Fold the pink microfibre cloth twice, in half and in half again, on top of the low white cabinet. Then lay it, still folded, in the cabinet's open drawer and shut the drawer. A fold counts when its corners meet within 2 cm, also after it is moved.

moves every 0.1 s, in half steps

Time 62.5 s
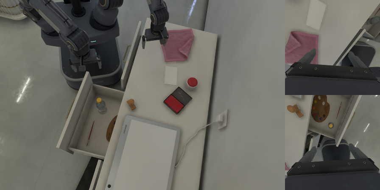C567 R450731377500600500402500479110e394641422 L535745425500600500402500479110e506636479

R498498501500500500492 L498498501500500500495
R511504512497492499500 L508504511500504500500
R531512528495476496479 L527516529500512500488
R554520544492462493500 L546526546500520500500
R568526554489452492486 L558534557500526500480
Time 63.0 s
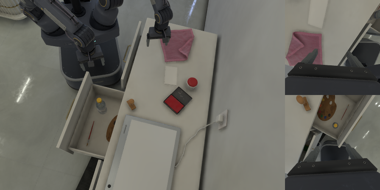C567 R458734384503600496408502461082e396641423 L542749432500600500401500489091e507637479

R577530562488446491500 L565538565499530498500
R581530565487442489486 L570540569499532498492
R581530565487442489500 L571540571500532500500
R581530565487440489488 L573542572500532500494
R578528564488442491500 L565546565501532497500
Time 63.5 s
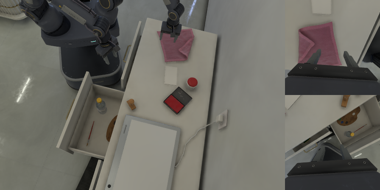C567 R479743400516598490441501419050e405643425 L561760450499600500402500518076e515641476

R574524560490446490491 L550546550501530497500
R569522556493452488500 L534550534499520498500
R566520555495456487495 L525560525500510500500
R558516548496464489500 L513560516
R543510538498470492500 L504552507
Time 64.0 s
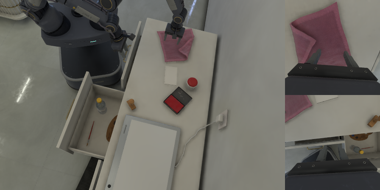C567 R497748414529596493476500403036e414648425 L568775457500600500404500530076e527650473

R526506522499480494500 L500532500
R509502509 L500514500
L498500501
hold
R498498501
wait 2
R496498502 L498496501
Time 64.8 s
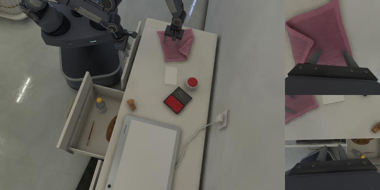C567 R499749416531595495483500402036e416649424 L568778457500600500404500529076e530652472

hold
hold
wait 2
L498502501
L498508501
L498510501
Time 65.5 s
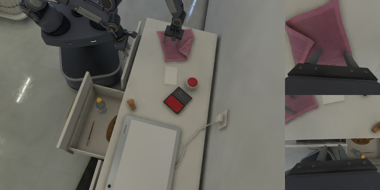C567 R499749416531595495482500402036e415649424 L568778457500600500404500530076e530653472

L498510501
L498510501
L498510501
L500510500
L498498501
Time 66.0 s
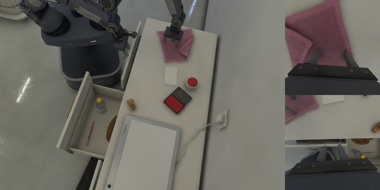C567 R499749416531595495482500402036e416649424 L568781457500600500404500529076e532654471

L498496501
hold
hold
hold
hold
L487498500
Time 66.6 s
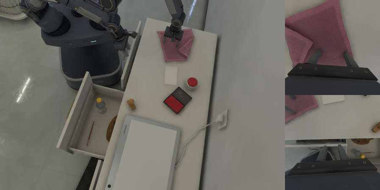C567 R499749416531595495482500402036e416649424 L568781457500600500404500529076e532654471

L472500499
L458500498
L449500498
L446500497
L449500498
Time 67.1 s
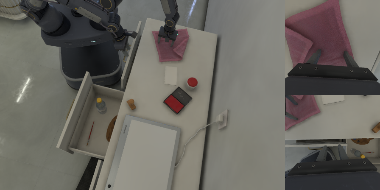C567 R499749416531595495482500402036e416649424 L558781456500600500404500529076e528651471

L458500498
L467498498500500500500
L482488501
L493474499
L504460495
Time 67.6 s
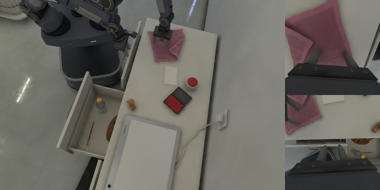C567 R499749416531595495482500402036e416649424 L551779456500600500404500529076e524648471

L516452487500500500477
L533454473
L550460461500500500462
L554468457
L552470458499502498460
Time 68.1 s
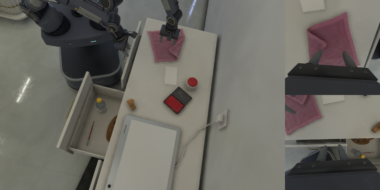C567 R499749416531595495482500402036e416649424 L561768448500600500404500529062e521645471

L543476465499502498466
L535480472
L519488485
L507494496
hold
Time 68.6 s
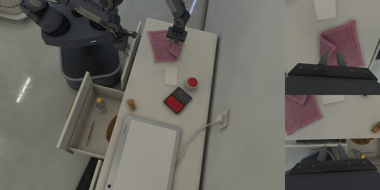C567 R499749416531595495482500402036e416649424 L568764442501600500405501530028e523647469

hold
hold
L498498501
L498512501
L498536501
L498554501501500502500
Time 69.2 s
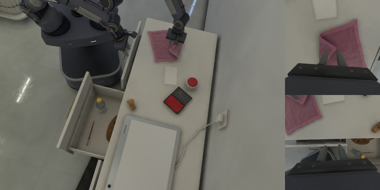C567 R499749416531595495482500402036e416649424 L568769442500600500405500530028e525648468

L498560501
L498550501
L498540501
L498524501
hold
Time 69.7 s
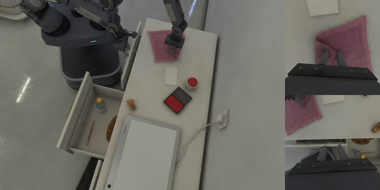C567 R499749416531595495482500402036e415649424 L568780442500600500405500530028e531655464

hold
L498500501500500500490
L498500501500500500490
L498500501500500500490
hold
L498500501500500500491
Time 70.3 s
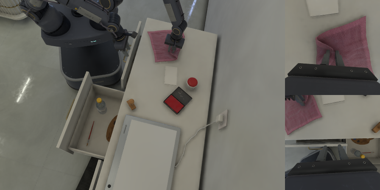C567 R499749416531595495482500402036e416649424 L568780442500600500405500530018e531655464

L498500501500500500491
L496500502500500500494
hold
hold
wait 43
L508476498500500504500
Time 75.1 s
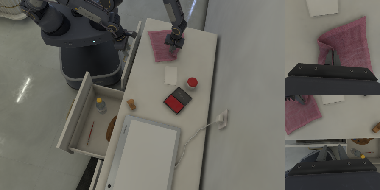C567 R499749416531595495482500402036e416649424 L568780442500600500405500530004e531655464

L519452494503500510500
L537442489505500518500
L550446484508500523500
L560460481507500526500
L565474481507500526500
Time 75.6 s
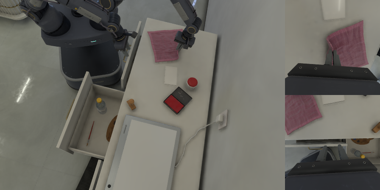C567 R499749416531595495482500402036e415649424 L577769440487599505406486530004e535659463

L565494481508500527500
L560510481509500529500
L552526483507500526500
L545534487507500521500
L534538491506500515500
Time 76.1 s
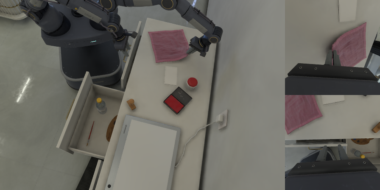C567 R499749416531595495482500402036e415649424 L594772434461591512413460528004e549689455

L525536491503500510500
L515526494501500506500
hold
hold
L498496501
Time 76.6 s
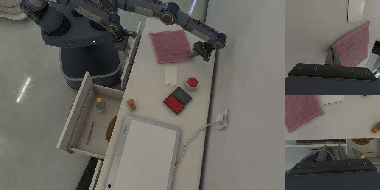C567 R499749416531595495482500402036e415649424 L598778433456589514415454527004e552708452

hold
hold
L498498501496500489513
L498498501495500478523
L496496502493500470500
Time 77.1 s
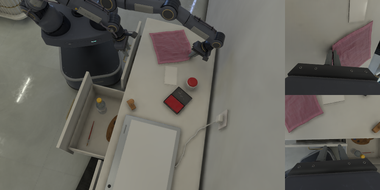C567 R499749416531595495482500402036e415649424 L598778433463592512412461528004e551697453

L495502503489500467500
L495502503488500466500
L493504504491500466500
L493506504491500466500
L496504500490500469500
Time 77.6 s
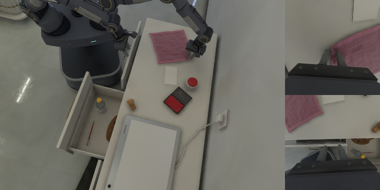C567 R499749416531595495482500402036e415649424 L597779433492600503405491530027e544674458

L508502498492500481500
L523500492496500493500
L539500488
L545500487
L547500486
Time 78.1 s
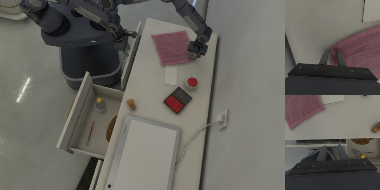C567 R499749416531595495482500402036e415649424 L603780431500600500405500530027e545676457

L545496487500500500510
R503500505500498500500 L531478490
R510502510 L513454500
R517506518500496500500 L499440510499492498500
R524508523500494500500 L489444522499482498500
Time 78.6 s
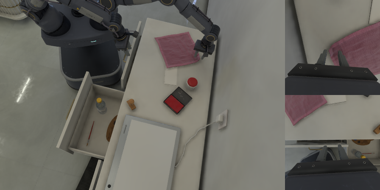C567 R501750418531595495484500401036e417650425 L610773430500600500404500528037e546678457

R532512530499492503500 L487460526500464500500
R538512536499490503500 L486478521500446500500
R539514538499490503500 L483490523500436500500
R541514537500490500500 L481492528500434500500
R541514537500490500500 L480492534500436500500
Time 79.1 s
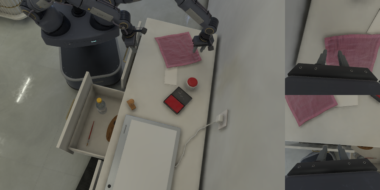C567 R511753427529596498492500400036e427656428 L607767436501600500402501481037e541670459

R541514537501490502500 L477494533500436500500
R542514539499490503500 L475492537500434500500
R541514537499490503500 L476494536500436500500
R541512537500490500500 L476494536500436500500
R540514535500490500500 L477494533500436500500
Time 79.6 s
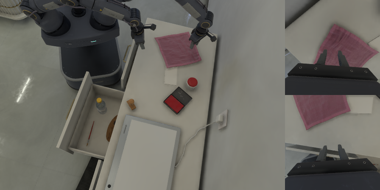C567 R522757436527596500502500400036e437664432 L601766445501600500428501430037e537663460

R541514537500490500500 L474494537500436500500
R542514539501490502500 L476494536500436500500
R542512539499490503500 L476494536498436501500
R541514537499490503500 L476492536500434500500
R537514534500490500500 L478494535500438500500
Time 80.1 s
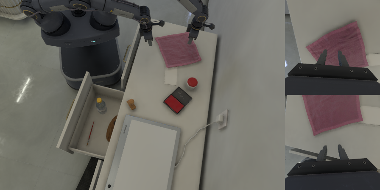C567 R533761446525597503511500401036e446675438 L595765454500600500479500402037e533658461

R535512531500492500500 L480494529500446500500
R529508528500494500500 L482496526500456500500
R523508522500494500500 L485496519500464500500
R511504512 L491496512500480500500
L496496505500492500500
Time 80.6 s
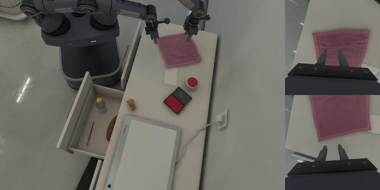C567 R540764452524597504517500401036e451684443 L592764460500600500516500401037e531655461

hold
hold
R520510487501496490500 L517510493500498500500
R544522472504492482500 L538524486500494500500
R561534457504490475500 L556538478500490500500
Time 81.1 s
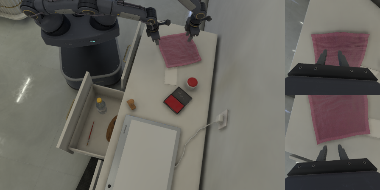C567 R545767449530595506519500402036e452688440 L595767459500600500519500402037e534659460

R566536457505488472500 L560540481500488500500
R555542463504490475500 L549546482499490498500
R537544475504494482500 L533548489499494498500e532558483
R518540490 L515544494
R505536497 L504534500
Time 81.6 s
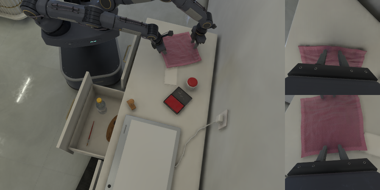C567 R557778441545589512526500404036e455704436 L606779455500600500526500403037e542674455

R499520503 L498516501
R498506501 L498504501
hold
hold
hold
R496502502500500500490 L498502501500500500490
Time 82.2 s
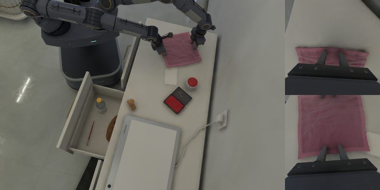C567 R557780441545588512526500403036e455707437 L606781455500600500526500403037e543675455

R496502502500500500490 L498502501500500500490
R496502502500500500490 L498502501500500500490
hold
R496502502498500501490 L496502502500500500490
R496502502498500501490 L496502502500500500490
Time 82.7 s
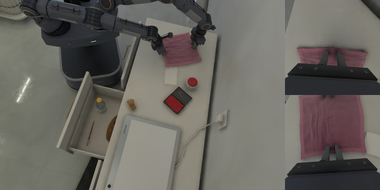C567 R557780441546588512526500403016e455706437 L607781455501600500526500403027e543675455

R496502502500500500492 L496502502500500500490
R496502502501500502492 L496502502500500500490
R496502502501500502495 L497502499500500500492
L497502499500500500492
hold
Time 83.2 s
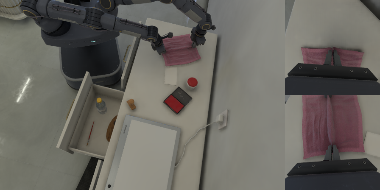C567 R557780441546588512526500403003e455707437 L607781455501600500526500404006e543675455

L496502502
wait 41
Re498516488
hold
Re496522484
Re494522485
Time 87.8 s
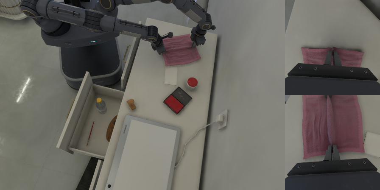C567 R557780441546588512526500403003e455709434 L607781455501600500526500404006e543675455

Re493526483
Re495526487
Re496526489
Re499526494 Le501504497
Re497530495
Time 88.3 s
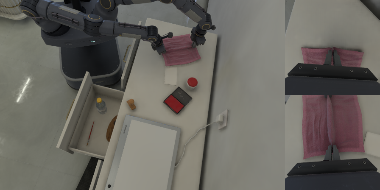C567 R557780441546588512526500403003e453714430 L607781455501600500526500404006e543675455

Re494532494
Re496530497
Re498528501
R496488500498500501500 L496490502
R496462497496500500500e500490496 L497462499496500500500
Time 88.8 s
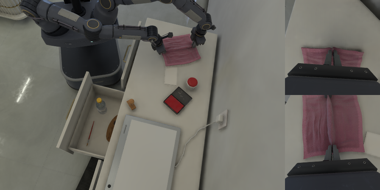C567 R557779441545588512526500403003e453720429 L606780455501600500526500404006e543674455

R500434496492500498500e499474494 L497434495493502499495
R502414495489500497500 L499414494489502497500
R499410494485500497500 L501408493485500494500
R501410493481500494500 L501408493481498494500
R504416482476500493500 L503412480475500496500
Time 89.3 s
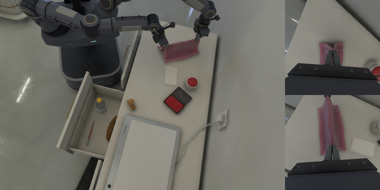C567 R558759439548588502526488404003e452709427 L607760453504599489526489404004e536662461

R510430460471500493500 L509426458471500493500
R516452437468500492500 L517448439468500492500
R519468419467500490500 L520468420467500490500
R520482416467500490500 L522484415467500490500
R520492423467500490500 L519494419466500491500
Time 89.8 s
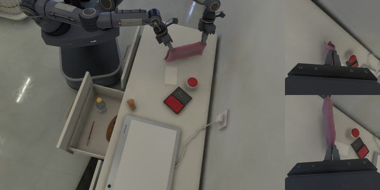C567 R562748424553583481525464410003e452702430 L610748438509594466524465410004e535659465

R512508455467500490500e502516499 L511506453467500490500
R498528505473500492500 L497526506472500490500
R483540553481500494500 L485538552478500494500
R477538574486500496500 L480536577486500496500
R476532577 L478530580493500499500
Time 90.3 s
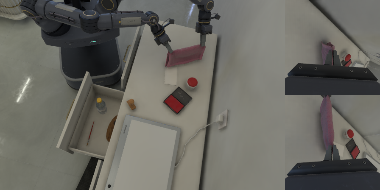C567 R562755425559572463522442421003e452703428 L611755439515582445521443421004e538660474

R477530579497500499500e507500517 L477530579495500498500
R478538576497500499500e509508520 L477538574
R478548569e510516522 L479548566
R480556563e512522526 L480558563
R483560560e515528531 L484560559
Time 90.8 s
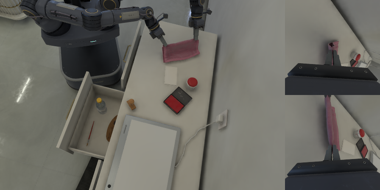C567 R556766444559572462521441422003e454705432 L605766457516581444521441422004e541664482

R486554549e510526526 L486556549
R487546539 L488548536
R491530525 L492532523
L495516512
R497502504
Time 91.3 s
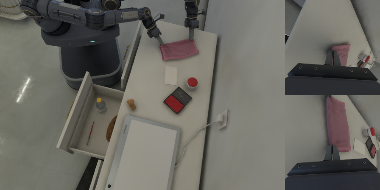C567 R554776453559572462521441422003e455709437 L603777466515581444521441422004e545670486

hold
L498496501497500499500
R498498501497500499500
hold
hold
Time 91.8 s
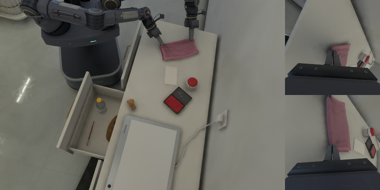C567 R554777453559571462521441422003e456709437 L603777466516581443521441422004e545670487

R498492501500500500515 L499494503500500500515
R497488504 L498490505
R497490504
R497496504 L497496504e498502517
R498498501500500500506 L496498502500500500506e497502527
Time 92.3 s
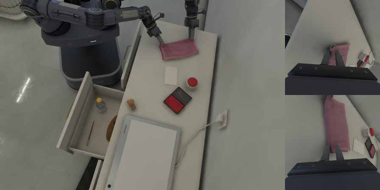C567 R554775453559571462521441422024e455708437 L603776467515581443521441422025e544669488

R497492504 L497492506e494496522
R496484509504498500500 L496482509505500502500e493490504
R495484512505498502500 L496484509e493490504
Le495496516
L499498503e497502529
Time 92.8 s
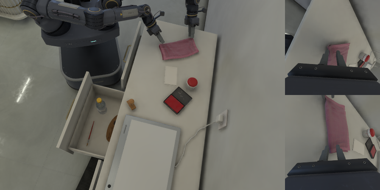C567 R553773455558573465523443421024e455707436 L602774468515583446522444420025e542667492

Le497504531
R498498501500500500506 L498496501500500500503e497504531
R497488506503500501500 L498486508503500501500e493494515
R494474515508502502500 L495474516508500502508e487482498
R493466513518502504500 L491460509522500506500
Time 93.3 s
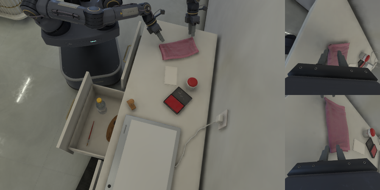C567 R553770457557575467523447418030e455706436 L602771470514585449523447418033e540665497

R496466500526500506500 L491454496535502510503
R490466482534500509500 L488456482540514506500
R480462472537500509500 L484468479534530500500
R458460457533508507500e463492420 L479478478523546496500
R436466441523518505500e453488414 L480486479516556496504
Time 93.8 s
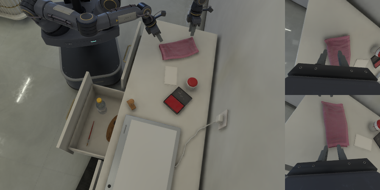C567 R547761450551585488522474406030e449703422 L598762466504596473500473404040e535657484

R422470429516522505500e442480411 L478492476512562493500
R419472426513520502500e435476415 L473492471512560493500
R413472420511522503500e431478419 L471492468512562493500
R414474422511522503500e426480427 L472492470512560493505
R415472423511520503500e421484431 L472494470511560494500
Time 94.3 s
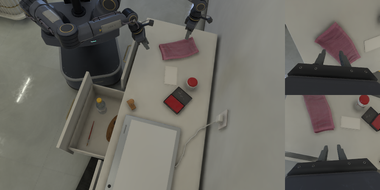C567 R526753430547587489504486401030e431697400 L592761458498599484448485416045e533654481

R413472424511520503500e421486438 L470494471511560494505
R414472422512520505500e416488443 L472494470512560493500
R416474425512520505500e417488452 L472492470511558492500
R419476428511520503500e418492458 L473492471510556492500
R425476434510518501500e423490467 L475494475509552495500
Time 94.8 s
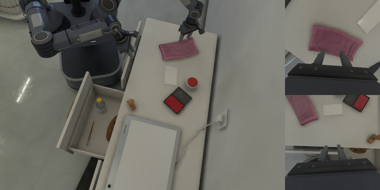C567 R506747412543590490488495401030e409694385 L585760451498600495414496450050e530652478

R438478445508514502500e434494475 L480494479509544495500
R452484458505512502500 L484496484507534496500
R470490475 L491496491504520498500
R488496491501504502500
R498498501
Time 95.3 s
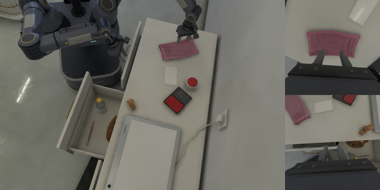C567 R495744402541591491479500402030e397693381 L582759447500600500403500474050e529651476

L498498501
L498498501500498500500
L497498499500474500500
L497500499500444500500
L499500498499424498500
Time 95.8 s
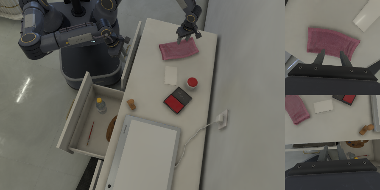C567 R495744402541591491479500402030e398692381 L582759447500600500413500450050e529651475

L499500498499412498500
L499500498500408500500
L497502499500410500500
L499502498500408500500
L499500498500408500500
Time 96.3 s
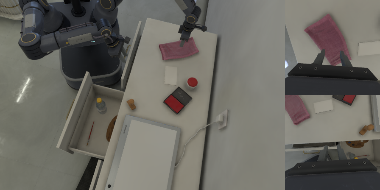C567 R495744402541591491479500402030e398692381 L582760446500600500478500402050e527650470

L499500498500408500500
L497502499500408500500
L497502499500408500500
L497502499500408500500
L499502498499408498500e499502485
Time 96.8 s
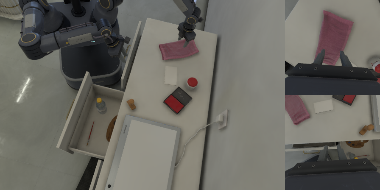C567 R495744402541591491479500402030e398692381 L582761445500600500550500413050e526650465

L498502496499408498500
L499502498500408500500
L499502498500408500500
L497502499500408500500
L497502499500410500500
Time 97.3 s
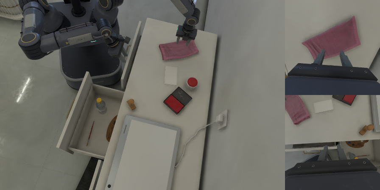C567 R495744402541591491479500402030e398692381 L582762445500600500599500487050e525651460

L499502498500416500500
L499500498499428498500
L497500499499454498500
L498498501500482500500
hold
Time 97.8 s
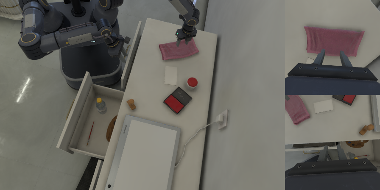C567 R495744402541591491479500402030e398692381 L582763444500600500595500530050e524652456

hold
L495524503
L491550505
L491566505
L494562501
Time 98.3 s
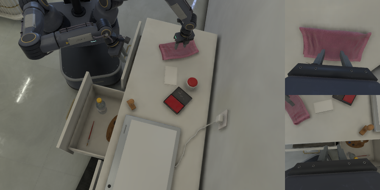C567 R495744402541591491479500402030e398692381 L581773445500600500595500530050e528656454

L494554501e525530491
L496538502e519524497
L499518503e511514499
Le504506498
L500500500
L500502500500500500490
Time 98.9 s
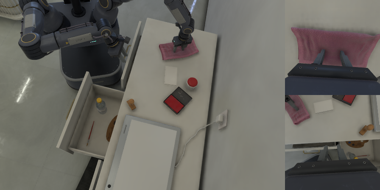C567 R495744402541591491479500402030e398692381 L580780445500600500595500530050e532660452

L498500501500500500490
L498500501499500498490
hold
L498500501500500500490
L498500501500500500490
L498500501500500500490
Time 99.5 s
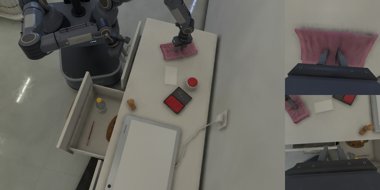C567 R495744402541591491479500402030e398693381 L580780445500600500595500530030e532660452

L498500501500500500490
L498500501500500500490
L498500501500500500490
L498500501500500500491
L498500501500500500494
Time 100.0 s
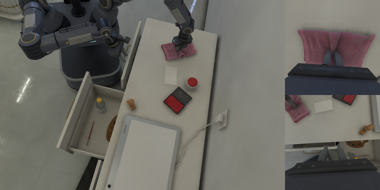C567 R495744402541591491479500402030e398692381 L580780445500600500595500530012e532660452

L498500501500500500494
hold
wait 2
L498474501
L499444503500502500500
L498418505503512501500
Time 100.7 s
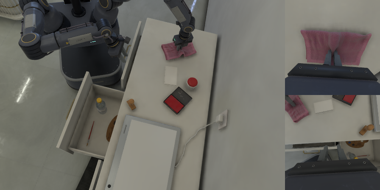C567 R496744402541591491479500402030e398693381 L581775445500600500596500529008e529657454

L498408513505524504500
L499400519508540510500
L502400529510554510500
L501420543511560512500
L502446558511562512500
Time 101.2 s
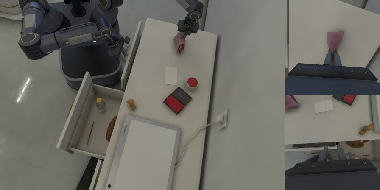C567 R495744402541591491479500402030e398692381 L581753450495600507600505497008e521648462

L503474576511562512500
L505488588511566512500
L504496596511568512500
L504496596513566511500
L504496598514568513500
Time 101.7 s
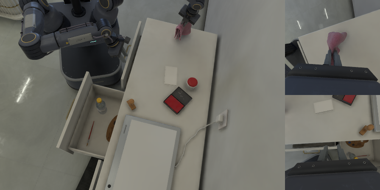C567 R495744402541591491479500402030e398693381 L582748473493597522578519440007e522646468

L505496597512568514500
L504496596511568512500
L505496597511568512500
L505496597514568513500
L504496596514568513500
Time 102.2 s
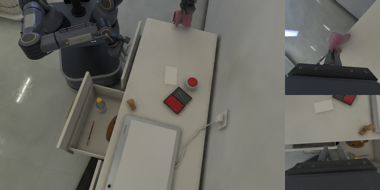C567 R495744402541591491479500402030e398693381 L584748498499594535528534410007e522645474

L504496591511568512500
L503502585511566512500
L502524570516550509500
L501548547518532504500
L499570510520516498500
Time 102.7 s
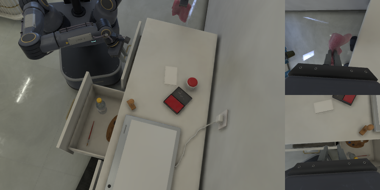C567 R495744402541591491479500402030e398693381 L585753518510589545481546413007e524647477

L492574477519506497500
L484554438516502496500e524528439
L478522414511500496500
L474504403508500498500
L473504401509500500500
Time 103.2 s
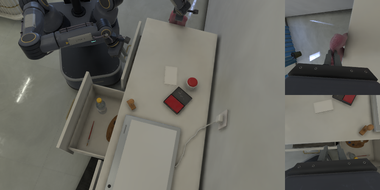C567 R495744402541591491479500402030e398692381 L582764504514583554481556419007e528652463

L473508401508500498500
L474514402508500498500
L475526404
L477540408
L479540420
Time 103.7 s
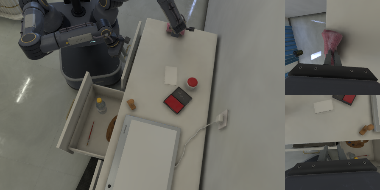C567 R495744402541591491479500402030e398692381 L575770476515580559481560423007e525657448

L479536427
L484522442
L488514454
L493504474
hold
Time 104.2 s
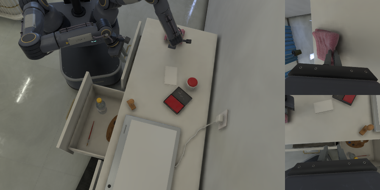C567 R495744402541591491479500402030e398692381 L572776462515580559481560422007e525662440

L498498501
hold
L498498501500500500518
L497492499
L497486495500502500521
L496478489498502501500
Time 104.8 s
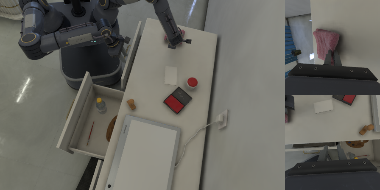C567 R495744402541591491479500402030e398692381 L571775461515580558481560422007e524661440

L493470483496500502525
L492464477494500501500
L493460474490500503503
L497468495481500506500
L503478519468500508505
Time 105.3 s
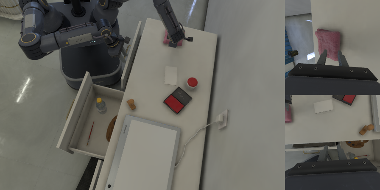C567 R495744402541591491479500402030e398692381 L570767457512585551479552417035e521653447

R498498501 L507482537457500510500
L507478542452500512506
L509478541452498512500
L508480536456498511500
L507482530463500507500
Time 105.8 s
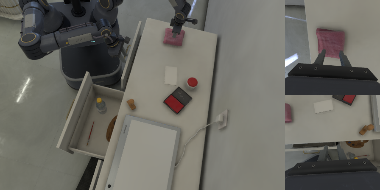C567 R495744402541591491479500402030e398692381 L572762466503599514477514404046e521645472

L506486524472502506500
L503492514484502504500
L498496505494500501500
hold
L498498501
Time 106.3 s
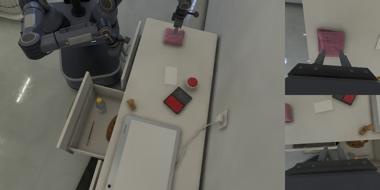C567 R495744402541591491479500402030e398692381 L573760469500600500476500403046e520644477

L496500505500500500493
L479506512500498500500
L461512521500494500484
L447520531500490500500
L438526536500490500491
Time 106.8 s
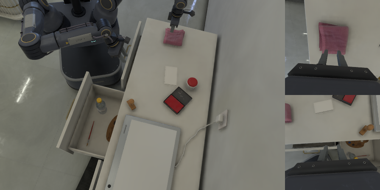C567 R495744402541591491479500402030e398692381 L566763473500600500480500402030e518643478

L438534536500490500500
L443544533500490500500
L464552522
L484554509
L496546502
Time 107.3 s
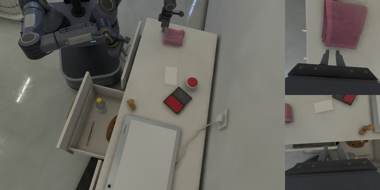C567 R495744402541591491479500402030e398692381 L555775480500600500486500401022e522646479

L498534501
L505518502
L513506502
L517498502
L515498503
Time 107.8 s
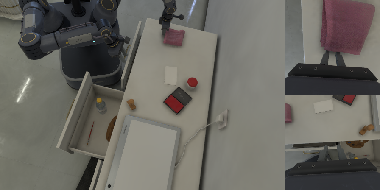C567 R495744402541591491479500402030e398692381 L558780480500600500486500401022e527649478

L515498503
L515498503
L514498501
L512496500
L496492502
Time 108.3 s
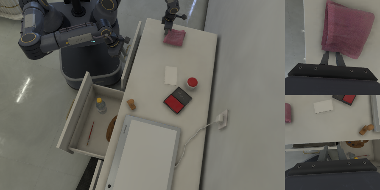C567 R495744402541591491479500402030e398692381 L562780480500600500486500401022e528650478

L479484503
L472462504
L484442500500500500510
L511438478500502500500
L539446454500504500519
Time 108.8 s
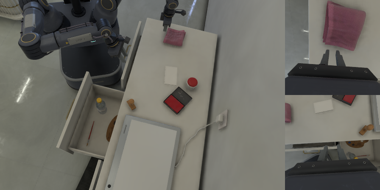C567 R495744402541591491479500402030e398692381 L559770479500600500485500401022e520644479

L556458440500506500500
L557468442500506500521
L549474448500506500500
L538480461
L521488480
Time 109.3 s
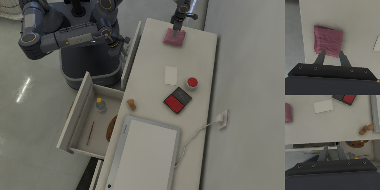C567 R495744402541591491479500402030e398692381 L572762465500600501481501402046e521645475

L507496492
hold
L498498501
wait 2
L499498503
hold
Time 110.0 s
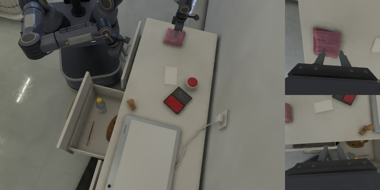C567 R495744402541591491479500402030e398692381 L573762464500600500481500402046e521645474

L499498503
hold
hold
hold
L485504518500502500493
L470510537498504501483
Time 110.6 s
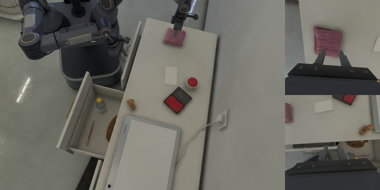C567 R495744402541591491479500402030e398692381 L572762465500600501480500402046e521645475

L461516553
L456520561499502498470
L452524563499504498500
L455530559500504500500
L470540541
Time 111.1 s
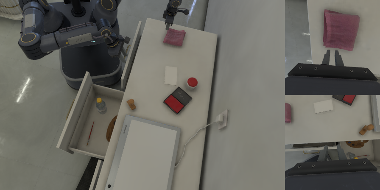C567 R495744402541591491479500402030e398692381 L562768480500600499477499403016e519643480

L483548523500502500500
L493544508
L497534504
L505516502
L512504500
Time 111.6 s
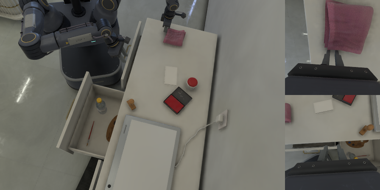C567 R495744402541591491479500402030e398692381 L560778483500600499476499403016e526649479

L514498501
L514498501
L513498500
L510498501
L497492504
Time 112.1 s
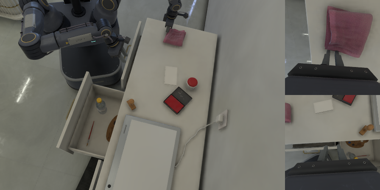C567 R495744402541591491479500402030e398692381 L564778483500600499476499403016e528650479

L484480504500500500506
L483460502
L493444495500500500517
L513446470500502500500
L535460442500506500508
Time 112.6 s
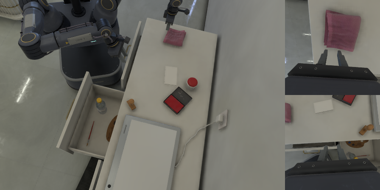C567 R495744402541591491479500402030e398692381 L564767479500600500475500403039e520644480

L546468429500506500500
L546472434500506500505
L538478445e512508489
L527484458500504500500
L514490476
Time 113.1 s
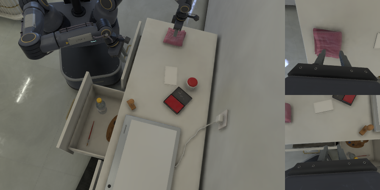C567 R495744402541591491479500402030e398692381 L573762466500600500471500404046e522645476

L504494491
hold
hold
L500516496505498497500
L500532488513496495500
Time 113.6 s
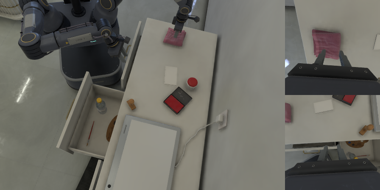C567 R495744402541591491479500402030e398692381 L574763464500600501471501404046e523646475

L499544482519496492500
L499546485519496492500
L499550489511498496500
L499548494
L500538500
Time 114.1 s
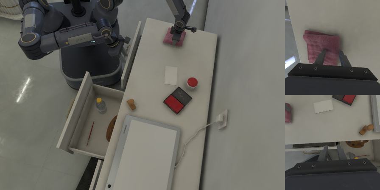C567 R495744402541591491479500402030e398692381 L574775461504599513474514404046e529653464

L498528501
L498514501
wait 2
L498500501500500500490
L498500501500500500490
L498500501500500500490
hold
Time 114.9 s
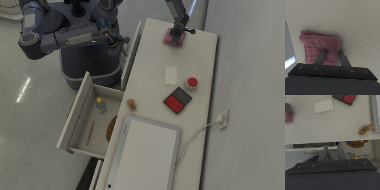C567 R495744402541591491479500402030e398692381 L574779461504599513474514404046e531655463

hold
L499498498500500500490
L499498498500500500490
L497500499498500501490
L498500501498500501490
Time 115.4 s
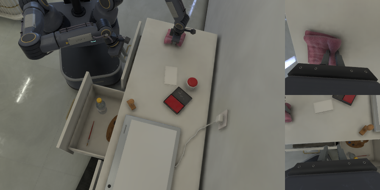C567 R495744402541591491479500402030e398692381 L574779460504599513474514404017e531655463

L498500501500500500491
L498502501500500500492
L498502501500500500494
L498502501500500500494
L498502501500500500494
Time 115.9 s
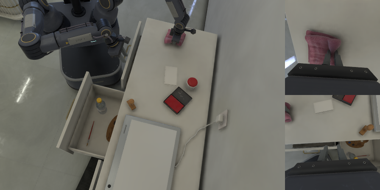C567 R495744402541591491479500402030e398692381 L575779460504599513474514404012e531655463

hold
L498502501500500500495
L498502501500500500495
L498502501500502500495
hold
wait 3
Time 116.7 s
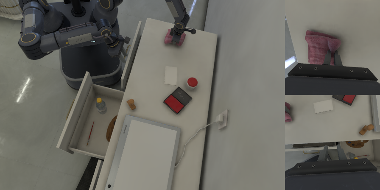C567 R495744402541591491479500402030e398692381 L575779460504599513474514404010e531655463

R488498495 L496474502
R475498488 L494444501
R464498483501500497500 L486418492496502500500
R458498482501500497496e452506487 L478406480490504503500
R452500479499500498500e448510488 L462404459484506504500
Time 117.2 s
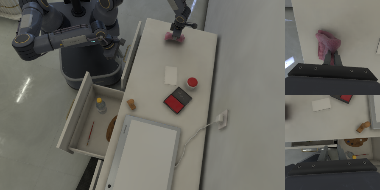C567 R489744399542590491479500402030e390693380 L572764458503599510473510404010e522646469

R449500478499500498500e444508490 L448414442482510505500
R442498473499500498500e433506491 L440438432487526505500
R437498468499500498495e425504493 L438466432493542504500
R431500465500500496500e417504498 L432486426496556502500
R429500466e416510500 L424494419498562501500
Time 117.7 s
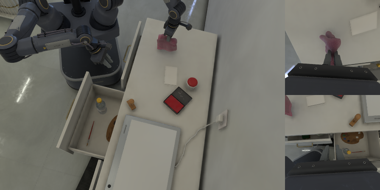C567 R474744391544589490479500402021e372694378 L557751441501600500448501414010e511639476

R429500466499502498500e422514504 L419498414498566501500
R432500467499502498496 L418500413498566501500
R431500465 L416500409500566500500
R431502465501500497500 L413500408500564500500
R432502464500500496500e422518520 L413502408500566500500
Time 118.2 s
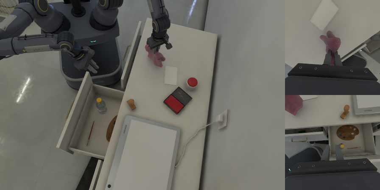C567 R456744382546588490478500402017e351696380 L536751418501600500410501455010e511639470

R432504464498500496496e427522521 L416502409500566500500
R432506464e431522524 L416500409500566500500
R434508463499500498500e435520527 L416500409498564501500
R437510464500502496500e438522529 L418500413498562501500
R439510463500502496496e439524531 L420502412500562500500
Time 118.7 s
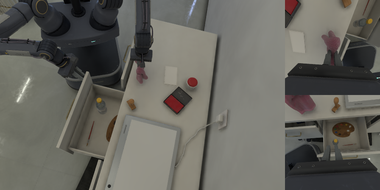C567 R439746372549587489478500403013e333702387 L514752394501600500401501510010e512643455

R440512465e446526530 L417502411499560498500
R444510464498500496500 L416502409496556497500
R449510469 L416500409494552497500
R452510471499500498500 L417500411493550495500
R452508471499500498500e468520524 L417500411491550496500
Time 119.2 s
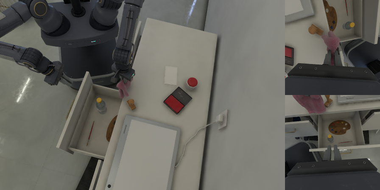C567 R425749363551585488478500403009e321707395 L492752370503600497417504555009e507651436

R451508470499500498503e470528523 L416500409491550496500
R452510471501500497503 L419502410493550495500
R451510470500502496503 L416502409493550495500
R451510470498502496496 L417502411493550495500
R452508471499500498488 L420500412493548495500
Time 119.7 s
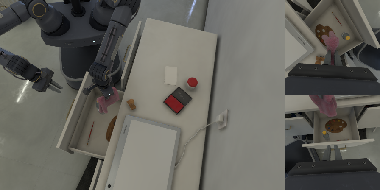C567 R412752355554583487477500403012e313713401 L471753346504599490448511585009e496662418

R452508471499500498500 L416500409491550496500
R452508471e485522518 L419500410491550496500
R456508474499500498500 L426500419493546495500
R462508475499500498500 L435500426493540495500
R469506481499500498500 L444498439494534497500
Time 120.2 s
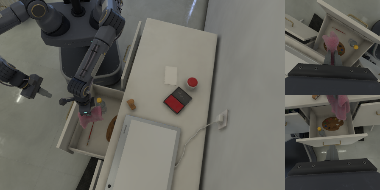C567 R400755347555582487477500403000e309717406 L450754324502599483485517597009e480678404

R476504486 L459500454495528498500
R487500493 L479500475
L493498492497506499500
R501498502
hold
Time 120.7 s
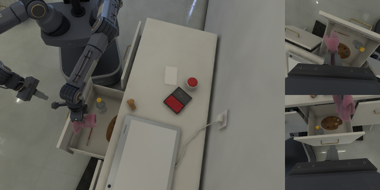C567 R396755345556582487477500403000e308718407 L444754318501598481496519598009e473685401

L503498501500504500500
hold
R504498503 L502498504
hold
R504498503 L501498502499504498500
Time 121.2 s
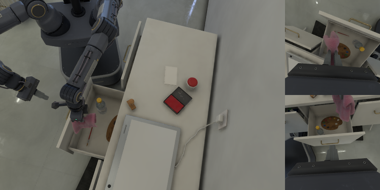C567 R397755345556582487477500403000e308718407 L444754318501598481497519598009e473685401

L501498502
hold
hold
hold
R501504502e500514500 L501504502e504514498
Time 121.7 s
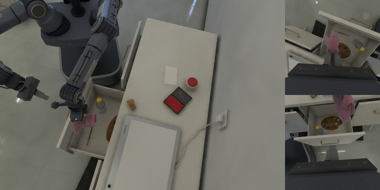C567 R397755345556582487477500403000e308718407 L444754318501598481498519598009e473685401

R501516502e500524500 L501516502e504524498
R501530502e500536500 L501530502e502536499
R500538500e500540500 L501538502e499542498
R501550502e500548500 L501550502e499548498
R501548502e500546500 L501550502e499548498
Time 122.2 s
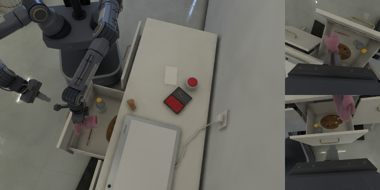C567 R397764345556582487477500403000e309727407 L444763318501598481498519598009e473694401

R501544502e500544500 L501544502e500546500
R501544502e500544500 L501542502e500546500
R501540502e500544500 L501540502e500544500
R501538502e500542500 L501538502e500544500
R500540500e500544500 L501540502e500546500
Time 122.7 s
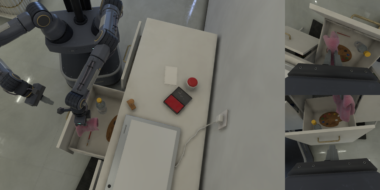C567 R397776345556582487477500403000e308738407 L444774318501598481498519598009e473705401

R500540500e500544500 L501540502e500544500
R501536502e500542500 L501538502e500542500
R501536502e500540500 L501536502e500542500
R501538502e500540500 L501538502e500542500
R503538501e500540500 L501536502e500542500
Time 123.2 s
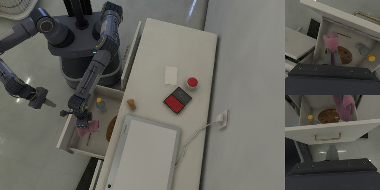C567 R397787345556582487477500403000e309749407 L444785318501598481498519598009e473716401

R501540502e500542500 L501540502e500544500
R501538502e500542500 L501538502e500544500
R501534502e500542500 L501534502e498542501
R501524502e502534499 L501522502e498536501
R500510500 L500510500
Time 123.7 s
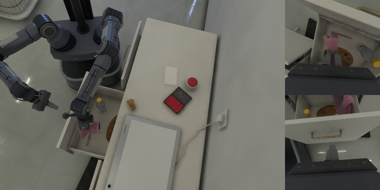C567 R397796345556582487477500403000e309759407 L445795318501598481498519598009e473727401

hold
hold
hold
hold
hold
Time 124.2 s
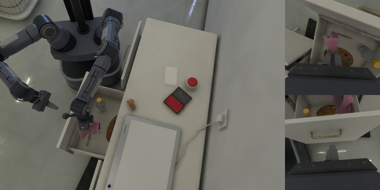C567 R397796345556582487477500403000e309759407 L444795317501598481498519598009e473727401

L503524496496504502500
L501550490496504500500
L503576485494502501500
L504586482491502500500
L507596480491502500500
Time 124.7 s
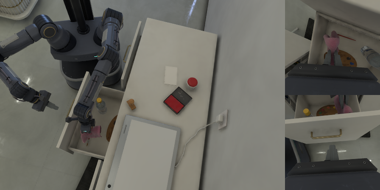C567 R397796345556582487477500403000e309759407 L445807315500598478498522598009e473735399

L504598477491502500500
L505600479488502500500
L506600490488502500500
L505588522498502501500
L502580554512502500500
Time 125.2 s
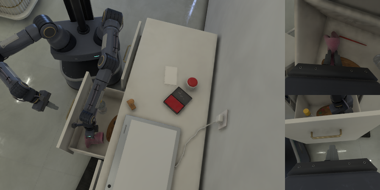C567 R397797345556582487477500403000e309759407 L446835312500596473498527596009e472749396

L502568570521502500500
L498562572525502500500
L498554563527502499500
L499542548525502500500
L500530534521502500500
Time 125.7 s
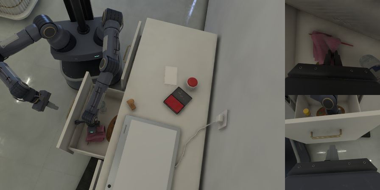C567 R397797345556582487477500403000e309760407 L446851328500600492498508600009e473755396

L500522525516500500500
L499512514512500500500
hold
L502498504503500501500
hold
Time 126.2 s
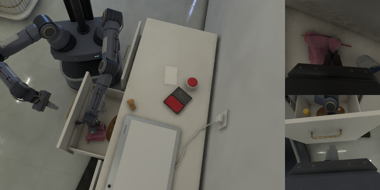C567 R397797345556582487477500403000e309760407 L446854331500600499498501600009e471760396

hold
L499498503503500501500
hold
L501494502500500500529
L501486502500498500500
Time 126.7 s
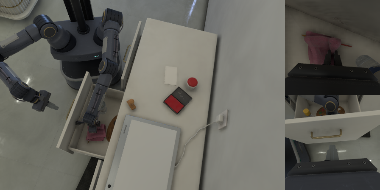C567 R397797345556582487477500403000e309760407 L446854331499600499498501600009e472760396

L504476503502498499534
L501468502
L500456500502500499522
L500446500
L502438499
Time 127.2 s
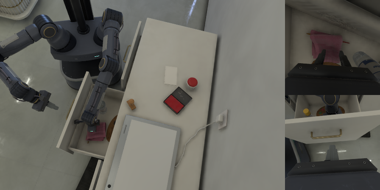C567 R397797345556582487477500403000e309760407 L446845331500600500497500600046e473752396

L501434497498500501500
L501428493496500502506e513458502
L501422493496500500500e515456506
L501416493497500499504
L501416493496500500500
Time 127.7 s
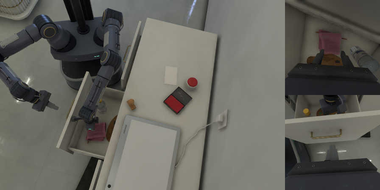C567 R397797345556582487477500403000e309760407 L446826329500600497497503600056e476740398

L501426493
L502438495497500499500
L501454497
hold
L500494500498500501500
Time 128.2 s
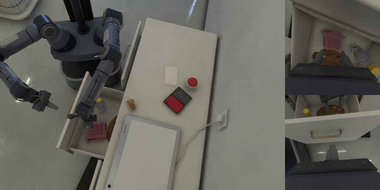C567 R397797345556582487477500403000e309760407 L446812328500600495497505600056e477732399

hold
L501498502
hold
L509508500499500498492
L522530495496498497500
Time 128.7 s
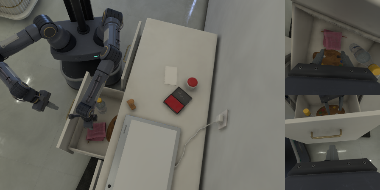C567 R397797345556582487477500403000e309760407 L447814327501600494497506600056e477732399

L535552492491494496480
L547568490487492493500
L555578488486492492467
L560586488485492493500
L558590489485492493483
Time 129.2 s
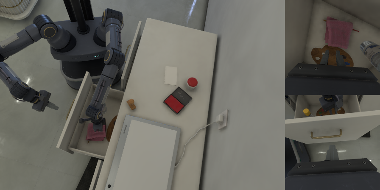C567 R397797345556582487477500403000e309760407 L460834324508598483491518598016e481738398

L552588487485492493500
L540584490487492493500
L524576494
L511564499
L504552500
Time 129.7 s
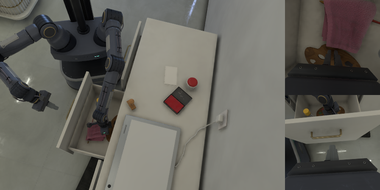C567 R397797345556582487477500403000e309760407 L467854322512597477487524596010e481751397

L497534499
L489512497
L485502494
L485498493
L485498493
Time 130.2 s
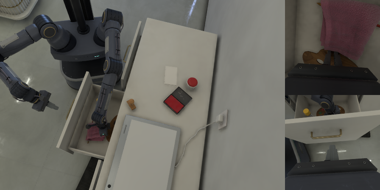C567 R397797345556582487477500403000e309760407 L464857321512597477488524596010e478757396

L488496491
L488498491
L488500491
L488498491
L486498492
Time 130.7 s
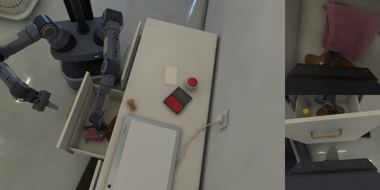C567 R397797345556582487477500403000e309760407 L461857318512597477488524596010e474761396

L493494492
L510490497
L522476502
L519454506
L507430508501502502511e528438501
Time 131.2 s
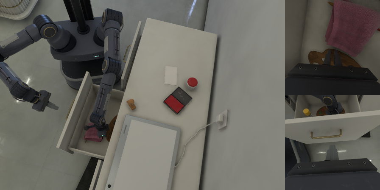C567 R397797345556582487477500403000e309760407 L464850318512597477488524596010e476756396

R501498502 L484416513506504503500e520440503
L467408518510506506525
L454404520513510507500
L451404522514510508534
L449408523515510510500
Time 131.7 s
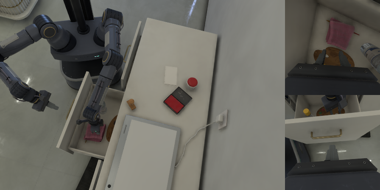C567 R397797345556582487477500403000e309760407 L454827322505599486493515599048e479740398

L452414521514508508513
L460428519513508507500
L471446514509506504500
L488476507504502503500
hold
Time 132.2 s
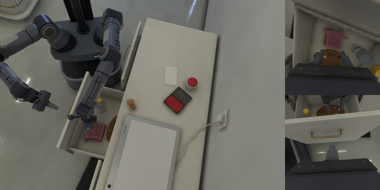C567 R397797345556582487477500403000e309760407 L446813326500600493498507600056e476734399

hold
hold
hold
L503500501
L504500500
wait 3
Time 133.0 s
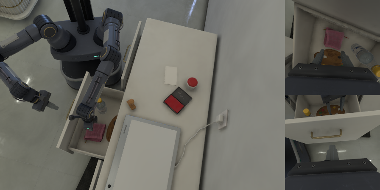C567 R397797345556582487477500403000e309760407 L446814325500600493498507600056e476734399

L503522496497500499490
L504548491492498498474
L507574487489498497500
L507580485487498498463
L517588481485496497500
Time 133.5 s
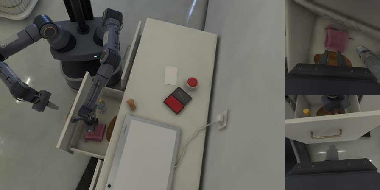C567 R397797345556582487477500403000e309760407 L447827323502599487497513599021e475740397

L530588479482496496486
L548574476482496496500
L560560476484496495495
L555552479486496496500
L540552485490498499500
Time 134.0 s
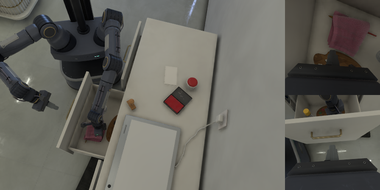C567 R397797345556582487477500403000e309760407 L459846317507596473494527596000e478751396

L521546493
L508536498
L495520496
L487504493
L484496491
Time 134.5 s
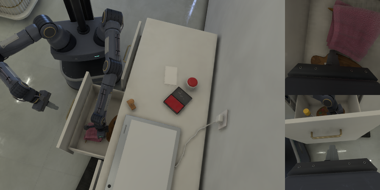C567 R397797345556582487477500403000e309760407 L461854315507596471494529595000e477759396

L484496491
L484498488
L485498490
L497488495
L508474502
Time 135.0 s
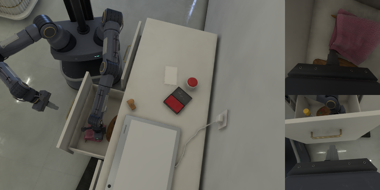C567 R397797345556582487477500403000e309760407 L457854312507596471494529595000e473762396

L509456509500500500500
L494446519504500500512
L467442532510502501500e507448501
L447440540516504505528
L449428539517504507500
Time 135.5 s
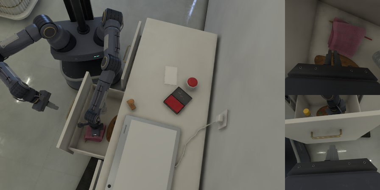C567 R397797345556582487477500403000e309760407 L454842317506597476494525597006e476749396

L462414535516504505531
L479406528516504505500
L487408523516504505514
L493416517514502504500
L494432515509502504500
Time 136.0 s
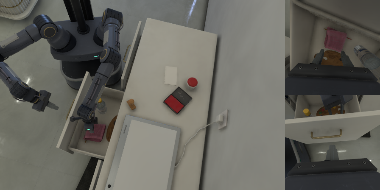C567 R397797345556582487477500403000e309760407 L446818325501600491497509600056e476736398

L499460510505502502500
hold
L501498502
hold
R503498501 L501494502
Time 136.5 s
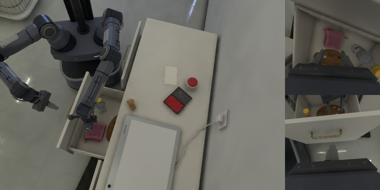C567 R397797345556582487477500403000e309760407 L446813326500600493498507600056e476734399

R513498500 L502470504
R525498496 L501442506
R536498494 L499414507
R539498492499502498500 L500400509
R544498492 L501384511
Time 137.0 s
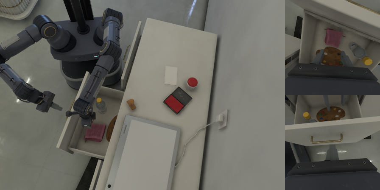C567 R402797344556582487477500403000e312759403 L446800327500600493498507600056e477725402

R541498491e525504475 L502382512
R539498492e527504474 L505384518e502458520
R537498493e524502478 L512384526500498500500
R531498494e521500480 L527400545501490502500e530444538
R527496495e518498483 L543412566501480502504e549430553
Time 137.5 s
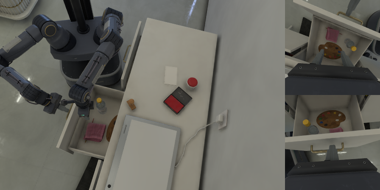C567 R413796342556582487476500403000e318759396 L448768333500600493495507600056e480710409

R523500496e517500486 L561444583503472501500e569432567
R523494496e517498486 L569458592503468501500
R523498496 L573476597505466502500
R525498496 L573480597504468503504
R533498493 L576482597503468501500
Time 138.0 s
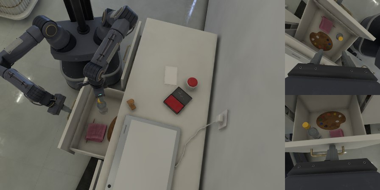C567 R419796340556582487476500403000e322758393 L466758356500600495468505595064e498692430

R541498491 L572482595503468501500
R552498487 L572482595505468502500
R565498485e552502467 L573480597505470502506
R581498481e567502461 L573480597504470503500
R589498479e578500460 L569482592503470501500
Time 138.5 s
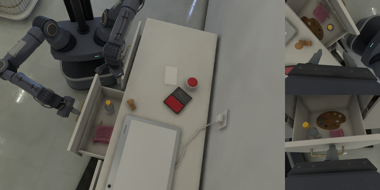C567 R433796337556582487476500403000e334757385 L484753381500600497443502582070e506681457

R595498478e585498460 L564482584503472501500
R597498477e590500464 L554484573503476501500e496484573
R600498475e597502470 L545488562503480501500
R598496476e597496477 L534490545503486501500e493484541
R593498479e591496482 L519496526503492501500
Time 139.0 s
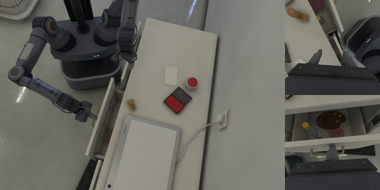C567 R456796331556582487476501403000e358757377 L497749397500600499428501570070e505676476

R583498480e587500489 Le498506505
R569496485e572498495 L500496500
R557496487e563498498
R541498491e549502498
R528498494
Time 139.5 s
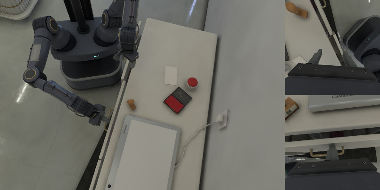C567 R474796327556582487476500403000e376756375 L499749399499600500427500568070e505677476

R517498498
hold
hold
hold
hold
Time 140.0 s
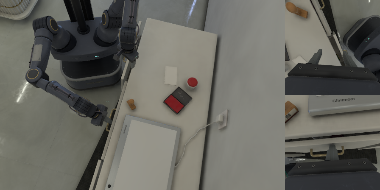C567 R477796326556582486476500403000e378756375 L499749399499600500427500568070e505677477

hold
hold
hold
R503498501
R506498499
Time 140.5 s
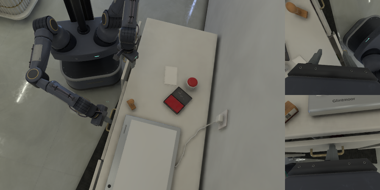C567 R477796326556582486476500403000e378756375 L499749399499600500427500568070e505677477

R511498499
R512498498
R511498499
R511498499
R511498499
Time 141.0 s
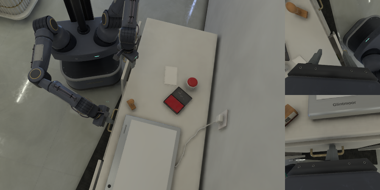C567 R480796325556582486476500403000e382756376 L499749399499600500427500568070e505677476

R511498499
R511498499
R510498497
R508498498
R508498498
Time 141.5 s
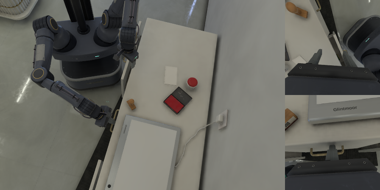C567 R483796325556582486476500403000e385756376 L499749399499600500427500568070e505677477

R511498499
R511498499
R500498500500500500500
R498498501
hold
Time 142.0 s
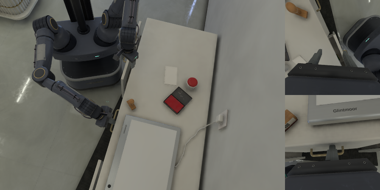C567 R483796324555582487476501403000e387755376 L499749399499600500427500568070e505677476

L498498501
R501500502
hold
R501500502499500498510
R489498504499500498508
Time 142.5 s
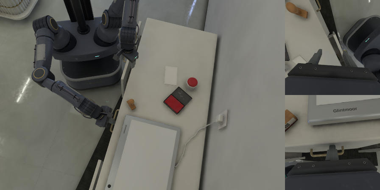C567 R483796324556582486476500403000e386755376 L498749399499600500427500568070e505677476

R471494509498500501522
R448486513498500501500
R432478517500500500540
R424472519e418496499
R424466519500498500540 Le501500497
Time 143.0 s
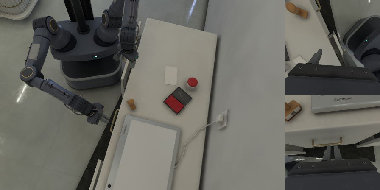C567 R470792328556582486476500403018e370753375 L498749399499600500427500568070e505676476

R433470516500498500540
R442474516500500500528
R463478511
R482492505
hold
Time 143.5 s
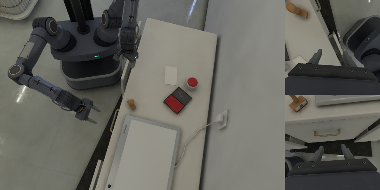C567 R458787331556582485476499403060e358752377 L498749399499600500427500568070e505677476

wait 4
R500498500
hold
R498498501
hold
hold
hold
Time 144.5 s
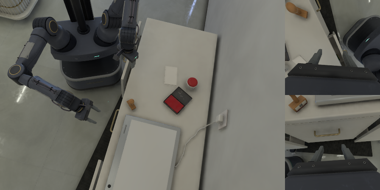C567 R458787331556582486476499403060e358752377 L498749399499600500427500568070e505677476

hold
hold
hold
hold
hold
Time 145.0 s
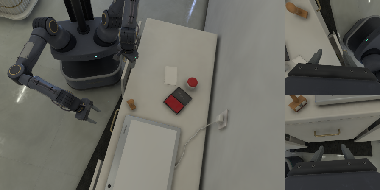C567 R458787331556582486476499403060e358752377 L498749399499600500427500568070e505677476

done
